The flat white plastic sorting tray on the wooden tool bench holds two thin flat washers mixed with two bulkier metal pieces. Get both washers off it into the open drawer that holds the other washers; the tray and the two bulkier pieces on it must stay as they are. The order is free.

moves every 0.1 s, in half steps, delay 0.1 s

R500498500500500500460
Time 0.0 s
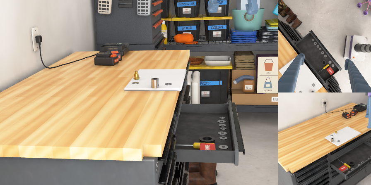C515 R594542690500600500558500419190e666423611

R496500499500504502460
R487506496498510502460
R476512491497518505460
R463520487497528507460
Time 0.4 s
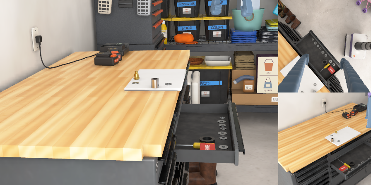C515 R592543689498600500554501416144e666423611

R458522484498534509460
R456522484496536511460
R456524486496536513460
R455524487498536513461
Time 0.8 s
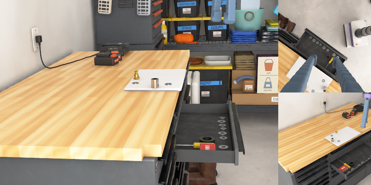C515 R581549686491600499527501404054e664424611

R456522484500534512500
R454524483500534512500
R454524485500536512500
R456522486502536512500
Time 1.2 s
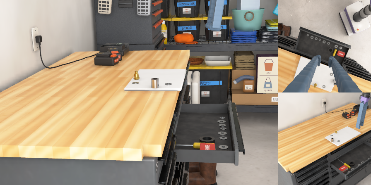C515 R572555683484599502504502400038e664423609

R456524484502536512500
R456524484502536512500
R456524486504534511500
R456522486504534511500
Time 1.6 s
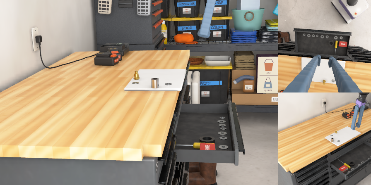C515 R562560680477597509476504403038e662421604

R456522484504536509500
R455524487506534509500
R454524485506534509500
R456522484508536509500
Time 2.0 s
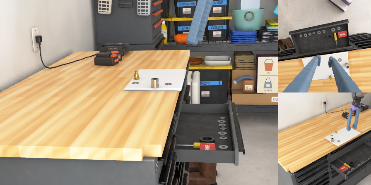C515 R551567676475595520449505414038e657422598

R456524486508536509500
R454526485508534509500
R454526485508534509500
R452528485510534508500
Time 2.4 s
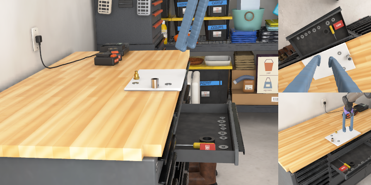C515 R542572673476592531430506429038e651424594

R450536483507526505500
R448546484505514503500
R459542488502506502500
R471528489
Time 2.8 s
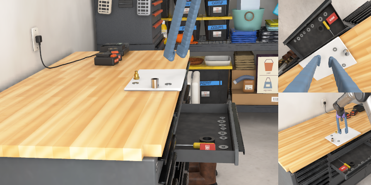C515 R531581670480590539419507442038e638431590

R487514494
R496504499
hold
R502496500498500502500
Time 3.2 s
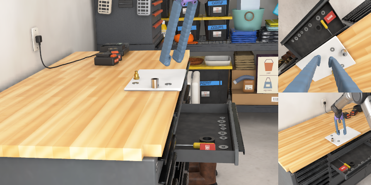C515 R528584669480590539419507442038e634434590

hold
hold
R500502500
R500512500
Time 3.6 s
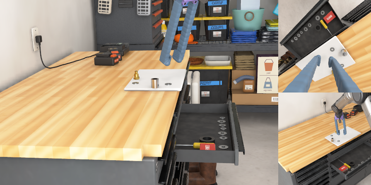C515 R528584669479590539419506442038e634434590

R500528500
R502544500
R502550500
R500552500
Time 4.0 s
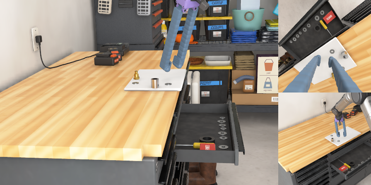C515 R528592669479590539419506442038e632436591

R500544502
R502532500
R504522499
R502516500
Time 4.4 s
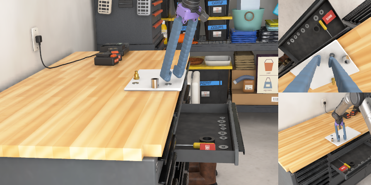C515 R528601669479590539419506442038e628440593

R500508502
R500502502
hold
hold
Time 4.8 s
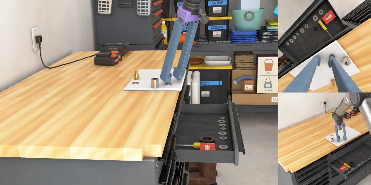C515 R528602669479590538419505442038e628441594

R508502490
R516502476
R530502455
R536504444
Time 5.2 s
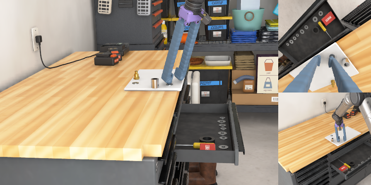C515 R531602664478590539419505442038e630438591

R533504451
R524500465
R511494484
R503486495
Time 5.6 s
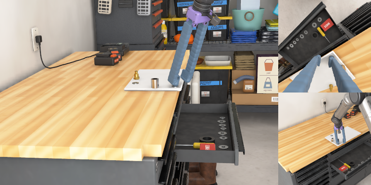C515 R535602656478590539419505442038e632435587

R492482502
R488484502
R490490502
hold
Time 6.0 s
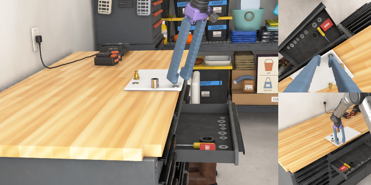C515 R533600656479590539419506442038e632435586

hold
R502496502
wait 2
R502496502
hold
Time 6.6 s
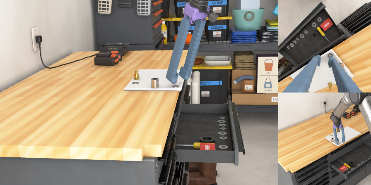C515 R534599656479590539419506442038e632434586

R502496502
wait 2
R501504506
R502512512
R502518510
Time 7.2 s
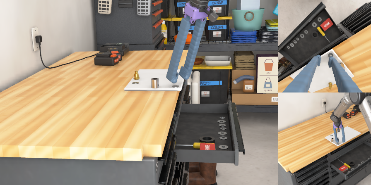C515 R534600656479590539419506442038e632435586

R503516504
R507508493
R511504485
R516504480
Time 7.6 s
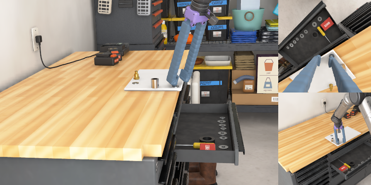C515 R534602657478590538419505442038e631435587

R518504476
R518504478
R515502481
R510494488
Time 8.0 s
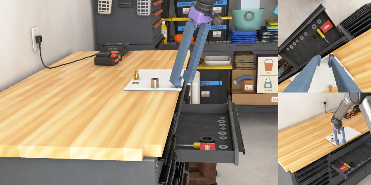C515 R537602653478590539419505442038e633433585

R505488493497500496500
R498488492490502492500
R498494488482502489500
R494502481475502487500
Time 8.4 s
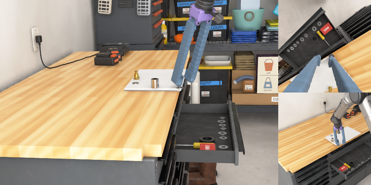C515 R538601651481591536418506442038e633433585

R495504476470502484500
R493502473466500482500
R492504471466500482500
R495502476473500487500
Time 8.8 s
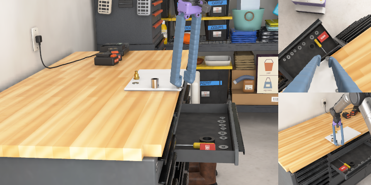C515 R537602646493598516418503442038e628440592

R498500482480500492500
R500498492487500496500
R500498500
R502498500
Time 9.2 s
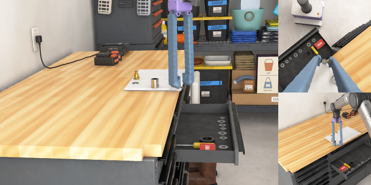C515 R536602642500600500418500442038e622449599

hold
hold
R500502502
R500506500
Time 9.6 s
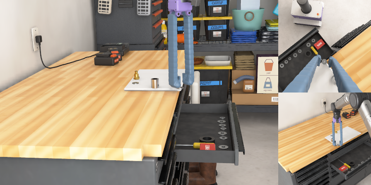C515 R536602642500600500419500442038e623449600

R500514500
R502518500
R502516500
R500512500
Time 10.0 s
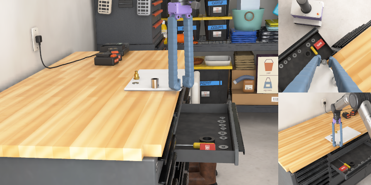C515 R536606641500600500419500442038e622450600

R500506500
hold
hold
R502498500500500500482
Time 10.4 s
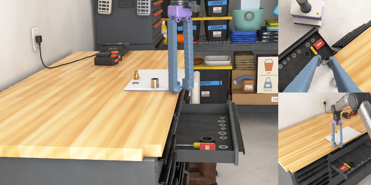C515 R535608641500600500419500442038e621451600

hold
hold
hold
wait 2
R500486502
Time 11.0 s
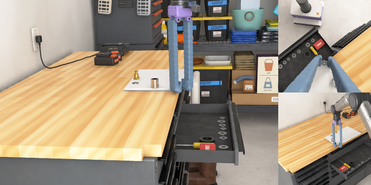C515 R536608641500600500419500442027e621451600

R502474502
R505464507
R510460518
R522460538
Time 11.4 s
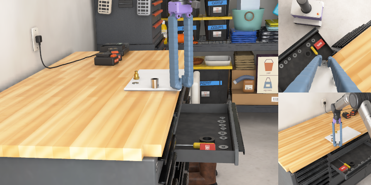C515 R536602642500600500419500442027e624448600

R534464558
R544476577
R552488586
R552498588
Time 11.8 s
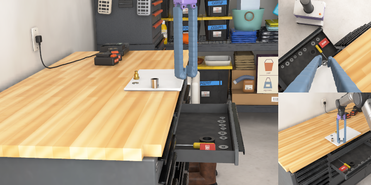C515 R544596656499600499419499442027e630446608

R555498591
R555498593
R553498593
R553498591
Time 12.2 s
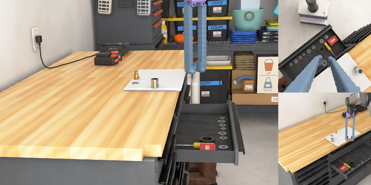C515 R556596676499600499419499442027e636448619

R553498591
R555502591
R552510589
R546532578
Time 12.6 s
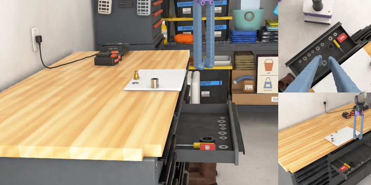C515 R566596693500600499419499442027e640450627

R540556566
R527582544
R513596522
R504602507
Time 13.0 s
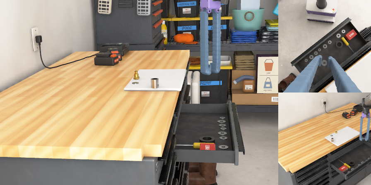C515 R575609707500600498419499442027e642458637

R500602500
R500600498
R502604498
R500604500
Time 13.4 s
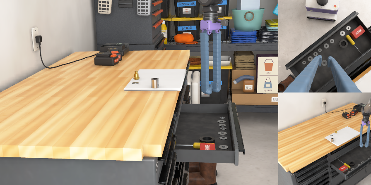C515 R575631708501600499419500442027e637469642

R500602500
R500594500
R500584500
R500568500
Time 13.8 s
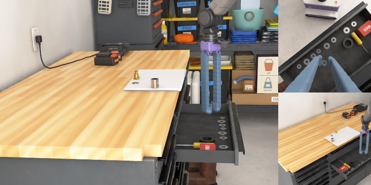C515 R575654708501600499419500442027e633482647

R502552500
R502536500
R500526500
R500514500
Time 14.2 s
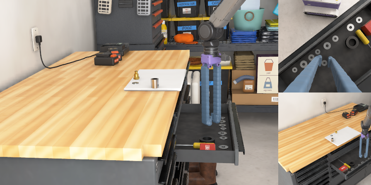C515 R576668708500600500419500442027e630491650

hold
hold
hold
R500500500
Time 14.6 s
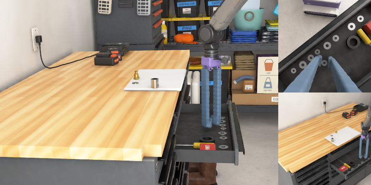C515 R575669708500600500419500442027e630491650

R500504500
R500508500
R500510500
R502510500
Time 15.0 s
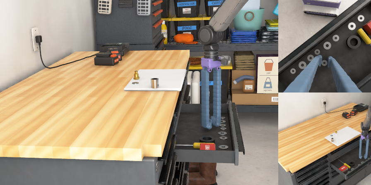C515 R575671708500600500419500442027e630492650

R502508500
R500508500
R500508500
R500498500
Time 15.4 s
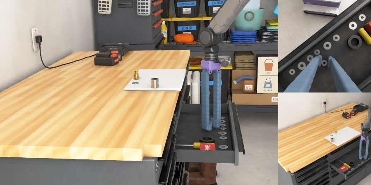C515 R575673708500600500419500442027e629494650

hold
hold
hold
hold
hold
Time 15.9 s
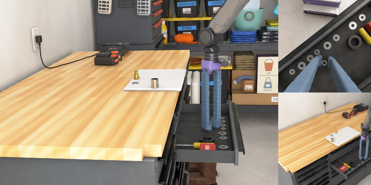C515 R575673708500600500419500442027e629494650

R500498500500500500511
hold
hold
hold
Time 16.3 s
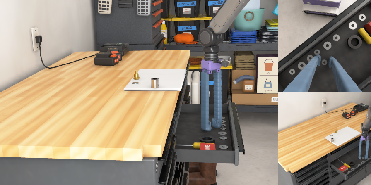C515 R575673708500600500419500442038e629494650

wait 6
R500486498
R500470498
R500442500
R500420502
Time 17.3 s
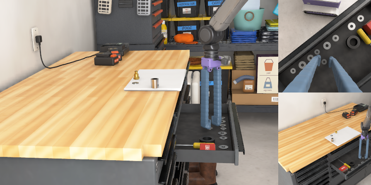C515 R575668708500600500419500442038e630492650

R500402502
R502396500500500500500
R500392500
R500392500500500500500
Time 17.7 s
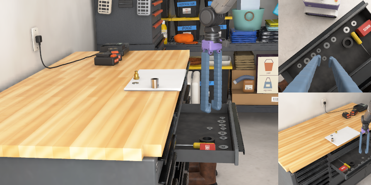C515 R575647708499600501419500442038e634478645

R500394500502500500500
R500394500502500500500
R500392500502500502500
R500394502
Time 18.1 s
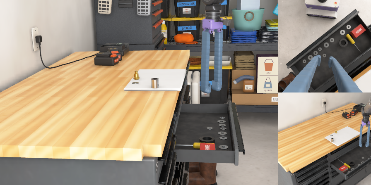C515 R575624708498600503419500442038e639463639

R498394500500500502500
R491396498502496502500
R475400489502488502500
R457414478503480504500
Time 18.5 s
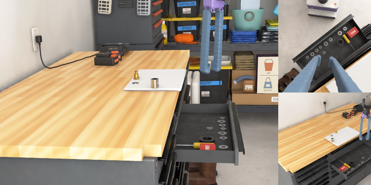C515 R574601707496600506420500440038e645451632

R439448469503472504500
R429474463501466504500
R425490462501464504500
R423496462501464506500
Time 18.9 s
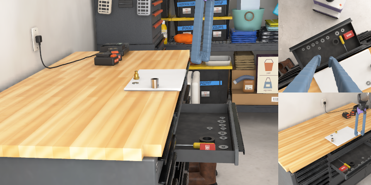C515 R560591700492599506435499424038e643447626

R425496462501466506500
R425498460500464508500
R425502460499464506500
R425498462499464506500
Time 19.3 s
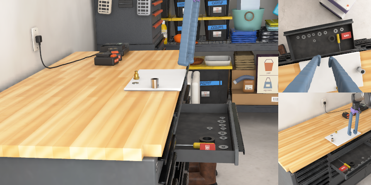C515 R541591691487599504461498408038e634452623

R423496462498464509500
R425498462498464509500
R425498462498466509500
R425498460498466509500
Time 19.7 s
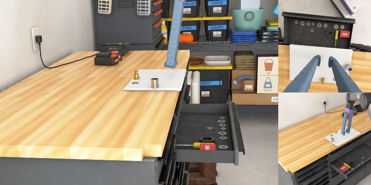C515 R527591684483599499484497401038e629458622

R423498460498464509500
R427498462497464507500
R427498462497464507500
R425500462497466507500
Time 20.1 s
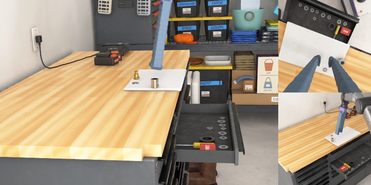C515 R510591675481598493511495401038e620469622

R430504465497470507500
R437510470497476507500
R444522473497484505500
R450534473497490505500
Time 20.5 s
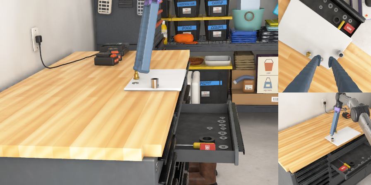C515 R496593668480597488532494405038e609489623

R463536479
R480524484498500502500
R492508491
R498502498
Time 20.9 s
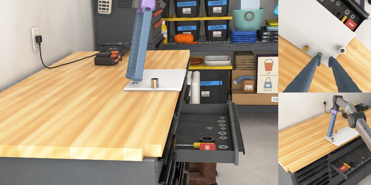C515 R489600663480597486535494407038e603504622

hold
hold
hold
hold
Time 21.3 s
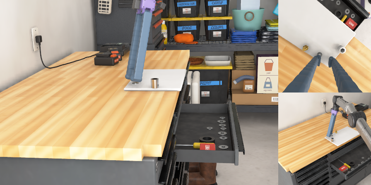C515 R489600663479597486535494406038e603503622

R509504504
R515512505
R513514506
R507516503
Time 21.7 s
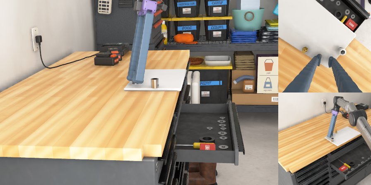C515 R491602664479597486535494406038e604499622

R502510500
hold
hold
R499506494498496498500
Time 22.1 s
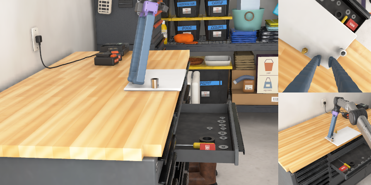C515 R491603664479597487535495406038e605496622

R495506485498494500500
R489506467496488503500
R486504452495478505500
R481504447495474505500
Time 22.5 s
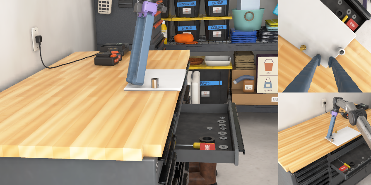C515 R489603658479596484544495410038e604496621

R483504446495472505500
R487504456495478505500
R490502471495486503500
R495494487
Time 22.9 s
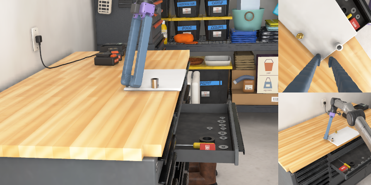C515 R486603650478595480557495418038e603497619

R497486496496498501500
R496482501496498503500
R495482503496500503500
R495490503496500503500
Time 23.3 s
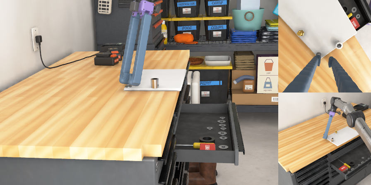C515 R484600649478595477558494419038e602502620

hold
hold
hold
hold
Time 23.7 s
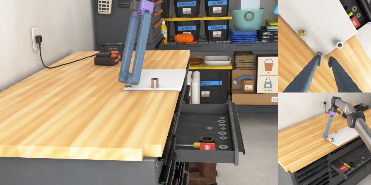C515 R484600649477594476559494419038e602503620

hold
R500496502
R500496502
hold
hold
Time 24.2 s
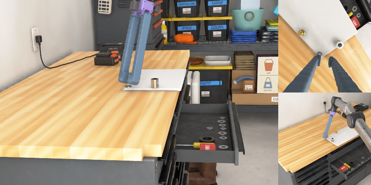C515 R484600649477594476559494419038e602503621

R509504504
R516510509
R516512507
R509514504
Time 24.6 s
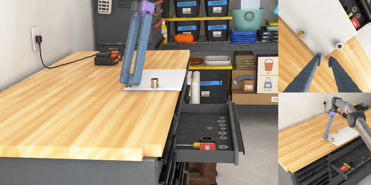C515 R485601650477594476559494419038e603500621

R502510500
hold
R502504500
hold
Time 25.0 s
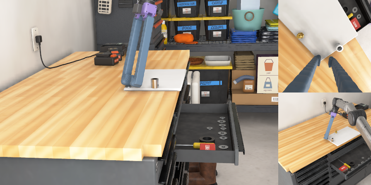C515 R486602651477594477558494419038e604497621

R500504498
R497504495
R491504487
R488504480
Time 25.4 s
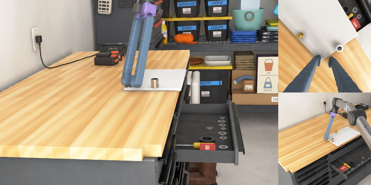C515 R486602650477594477558495419038e603498620

R487504478
R490504480
R490502482
R492494489498500500500
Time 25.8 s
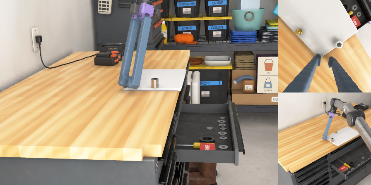C515 R484603647477594477558495419038e602498618

R494486499496500503500
R487486515494500513500
R481490528494500522500
R482492530494500522500
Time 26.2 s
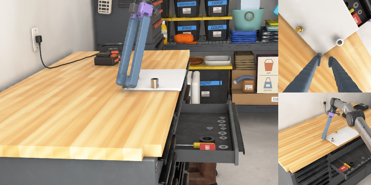C515 R481601647471592475559496419038e605495621

R484496524495502517500
R490496510
hold
R500498502500500502500
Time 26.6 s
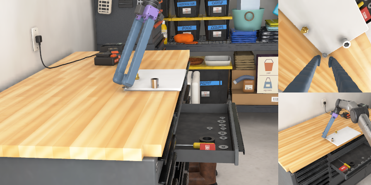C515 R478601651462588472558499419038e608492623

hold
hold
R507496493501500494500
R515498485504500487500
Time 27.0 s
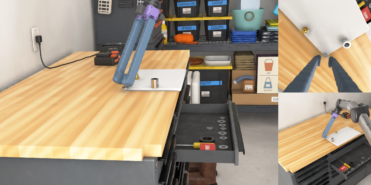C515 R478601651462588473558500419038e608492623

R524500479506498480500
R530500476507498476500
R519510484505500483500
R509514492500500492500
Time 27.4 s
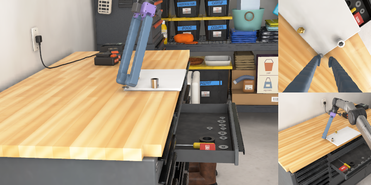C515 R482601647474593476559496419038e604496619

R505508493
R500502490
R498494490500500500500
R496486499499500504500
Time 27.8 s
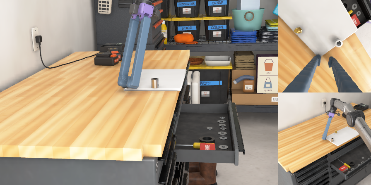C515 R483603646477594476558494419038e602499618

R487484517496500513500
R480488531494500522500
R480496531494500522500
R484496524495502517500
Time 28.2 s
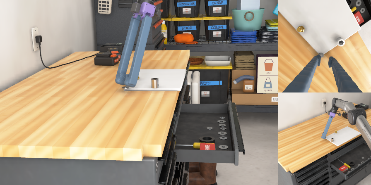C515 R480601648469592474559497419038e605494620

R492494512
hold
R500498502500500500500
hold
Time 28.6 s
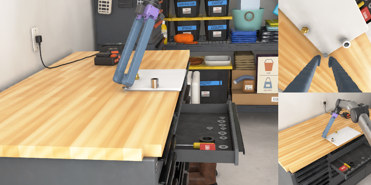C515 R478601651462588473558500419038e608491623

hold
R500502500
R500508500
R502516502
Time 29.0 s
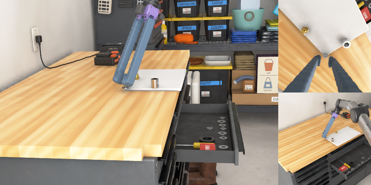C515 R478601651462588473558500419038e608492623

R502518502
R502516500
R500510500
R500504500
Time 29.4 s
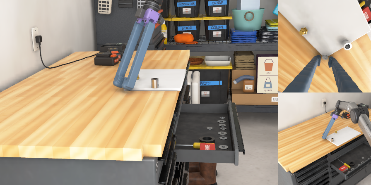C515 R478605651462588473558500419038e608493624

hold
hold
hold
R500496502500500500482
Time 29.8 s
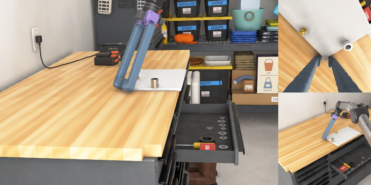C515 R478606651462588473558500419038e608493624

hold
hold
R502498500
hold
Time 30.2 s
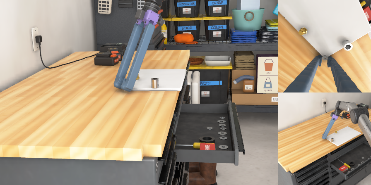C515 R478606651462588473558500419026e608493624

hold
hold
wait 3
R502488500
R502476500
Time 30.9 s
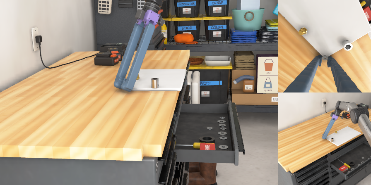C515 R478605651462588473558500419026e608492623

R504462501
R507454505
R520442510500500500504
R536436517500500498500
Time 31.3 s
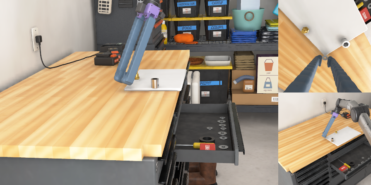C515 R480596652462588473558500419027e610486623

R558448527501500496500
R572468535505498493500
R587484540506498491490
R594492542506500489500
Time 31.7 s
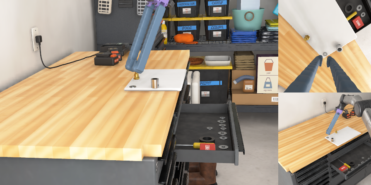C515 R492589658464590475558501419020e616476624

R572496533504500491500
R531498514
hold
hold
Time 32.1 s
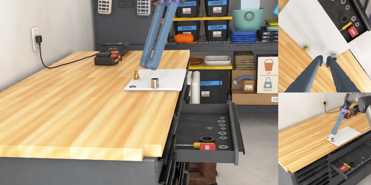C515 R504588663467592477558500419018e623468625

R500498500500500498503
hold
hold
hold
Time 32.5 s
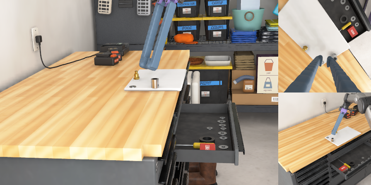C515 R504589663468592477558499419021e622469625

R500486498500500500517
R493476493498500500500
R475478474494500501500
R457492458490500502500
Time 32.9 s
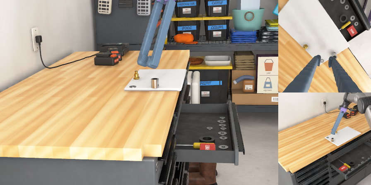C515 R502585661468591475558498419038e621470625

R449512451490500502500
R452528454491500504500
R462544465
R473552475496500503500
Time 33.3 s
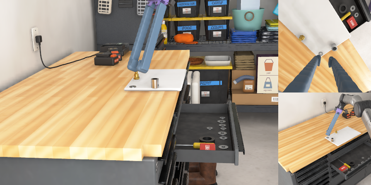C515 R491591651467590470558494419038e614479624

R482542483
R490528492
R497512496
hold
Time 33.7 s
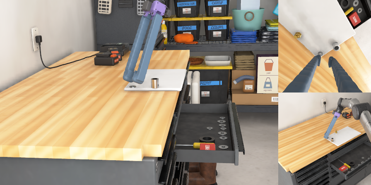C515 R489599649467589469558494419038e612483623

hold
hold
hold
R510504500
R518512498
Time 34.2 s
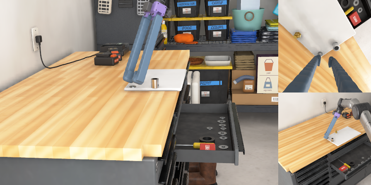C515 R488599649466589469558494419038e612483623

R516516499
R508516500
hold
R502504500
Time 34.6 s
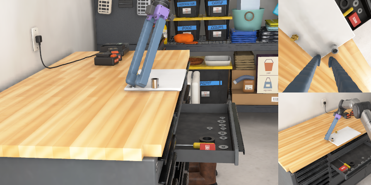C515 R491602648466589469558494419037e614480623

hold
hold
R495504497
R487504494
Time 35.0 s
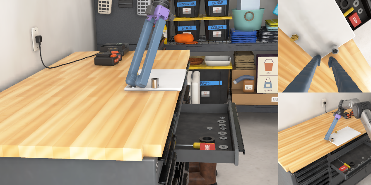C515 R491602648466589470558495419037e614480623

R480504492
R478502492
R478502490
R478502490
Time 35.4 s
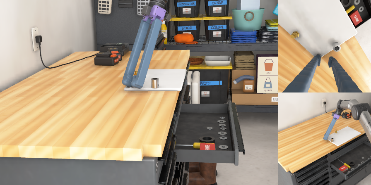C515 R487602647466589470558494419037e611484622

R480504492
R482502493
R489496498
R495488503
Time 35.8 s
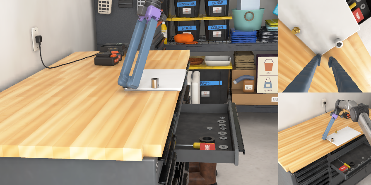C515 R483602646467589470558494419038e608488622

R489486515503500504500
R481492526505500505500
R479496527505500505500
R482498522505500505500
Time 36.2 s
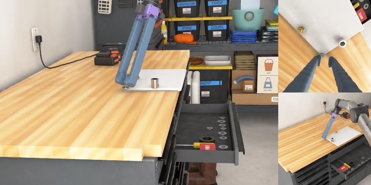C515 R479601650465589472559498419038e607492623

R492496512
hold
hold
R500498500
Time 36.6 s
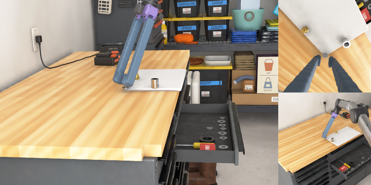C515 R478601651463589473559500419038e607492623

hold
R502502502
R502508502
R502512502
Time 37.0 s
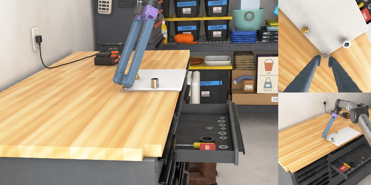C515 R478602651463589473559500419038e607492623

R500518502
R502516500
R502510500
R502502500
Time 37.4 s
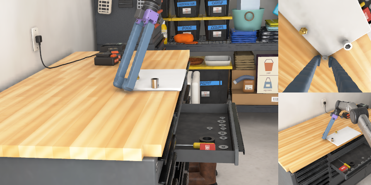C515 R478606651463589473559500419038e607493623

hold
hold
R500496502
hold
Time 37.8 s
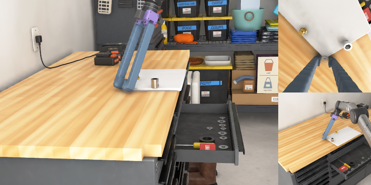C515 R478606651463589473559500419038e607493623

R502498502500500500479
R502498500
hold
hold
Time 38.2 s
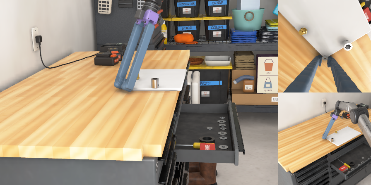C515 R478606651463589473559500419026e607493623

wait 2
R500486500
R500474502
R504462501
R509456502
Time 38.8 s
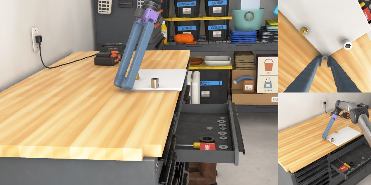C515 R478603652463589474558500419026e608491623

R522442510
R536436517502500498500
R556446527503500495500
R572466533503500493500
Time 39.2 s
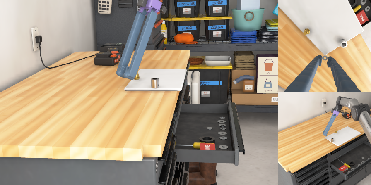C515 R484591654463589475558501419026e613480623

R585484540504500491500
R594492544506498489500
R596498544506498489500
R596498544506500489500
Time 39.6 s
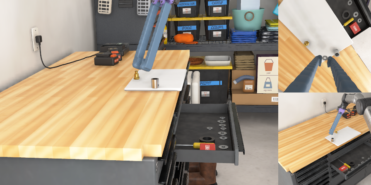C515 R503588663468592477558500419026e623467625

R596496544506500489500
R596496544508498488500
R596498544508498488500
R594498544506500489500
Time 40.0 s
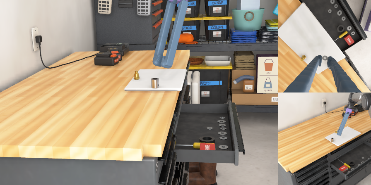C515 R524588672473594481558501419026e633457626

R594496544506500489500
R596498544506500489500
R596498544506500489500
R594498544508500488500
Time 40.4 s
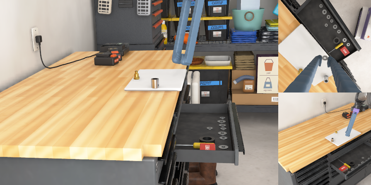C515 R542588681478596485558500419026e640451628

R594502544508500488500
R592510543508498488500
R583534539506498489500
R567562531506500489500
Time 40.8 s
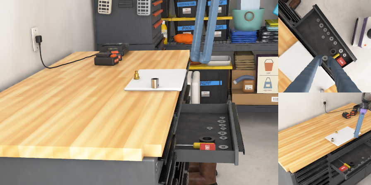C515 R565590691485598490559501419026e649445630

R541584520506500489500
R520596508506500491500
R506602501507500493500
R502602500507500495500
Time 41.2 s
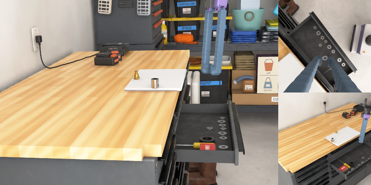C515 R573610695492599493559499419026e644453634

R500600500
R502602500505500497500
R502602502505500497500
R502600500505500497500
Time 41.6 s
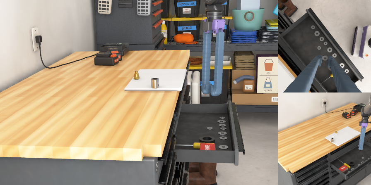C515 R573630695495600495559499419026e639461637

R500600500505500497500
R500600500504500497500
R500592500504500497500
R502584500504500497500
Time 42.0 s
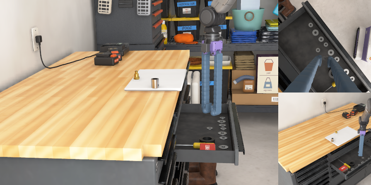C515 R573653695499600498559499419026e631475641

R502566500504502499500
R502552500
R502536500502500502500
R500526500
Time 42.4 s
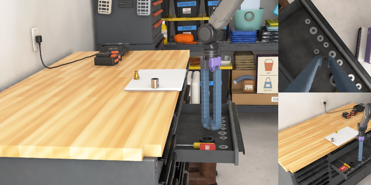C515 R573669695501600499558499419026e627486644

R500512500
hold
R500500500
hold
R502500500500500500518
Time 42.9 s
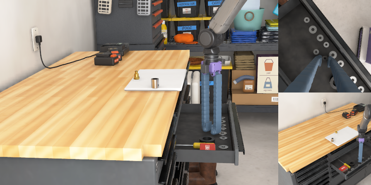C515 R573672695500600500558500419026e626488644

hold
hold
hold
hold
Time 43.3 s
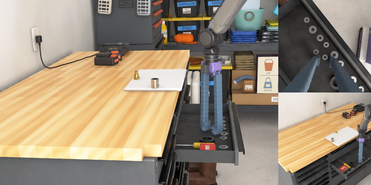C515 R573672695500600500558500419044e626488644

hold
R500486498
R500470498
R500444500
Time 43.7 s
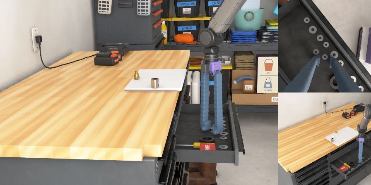C515 R573670695500600500558500419044e627486643

R500422502
R500404502
R498396500
R500396500
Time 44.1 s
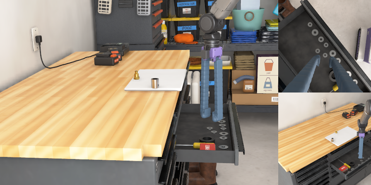C515 R573653695499600501558501419044e630476640

R500396500
R500396502
R500394500
R500396500
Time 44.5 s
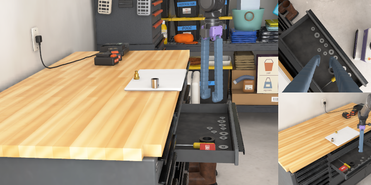C515 R573628695499600501558501419044e637460634

R500396500
R498394502
R500396502
R500404500
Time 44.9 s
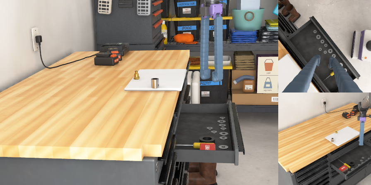C515 R573605695499600501558501419044e642449628

R500414500
R500438500
R500462500
R500484500
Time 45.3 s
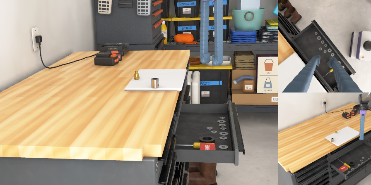C515 R573592695500600501558501419044e645445626

hold
hold
hold
hold
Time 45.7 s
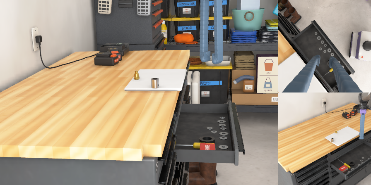C515 R573591695500600500558500419044e645445626

hold
hold
hold
hold
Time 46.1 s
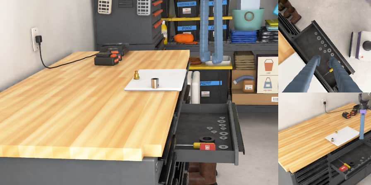C515 R573591695500600500558500419044e645445626

hold
hold
hold
hold
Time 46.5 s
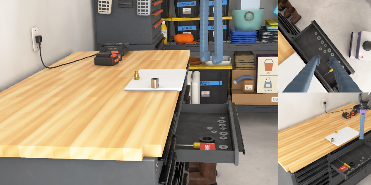C515 R573591695500600500558500419044e645445626

done
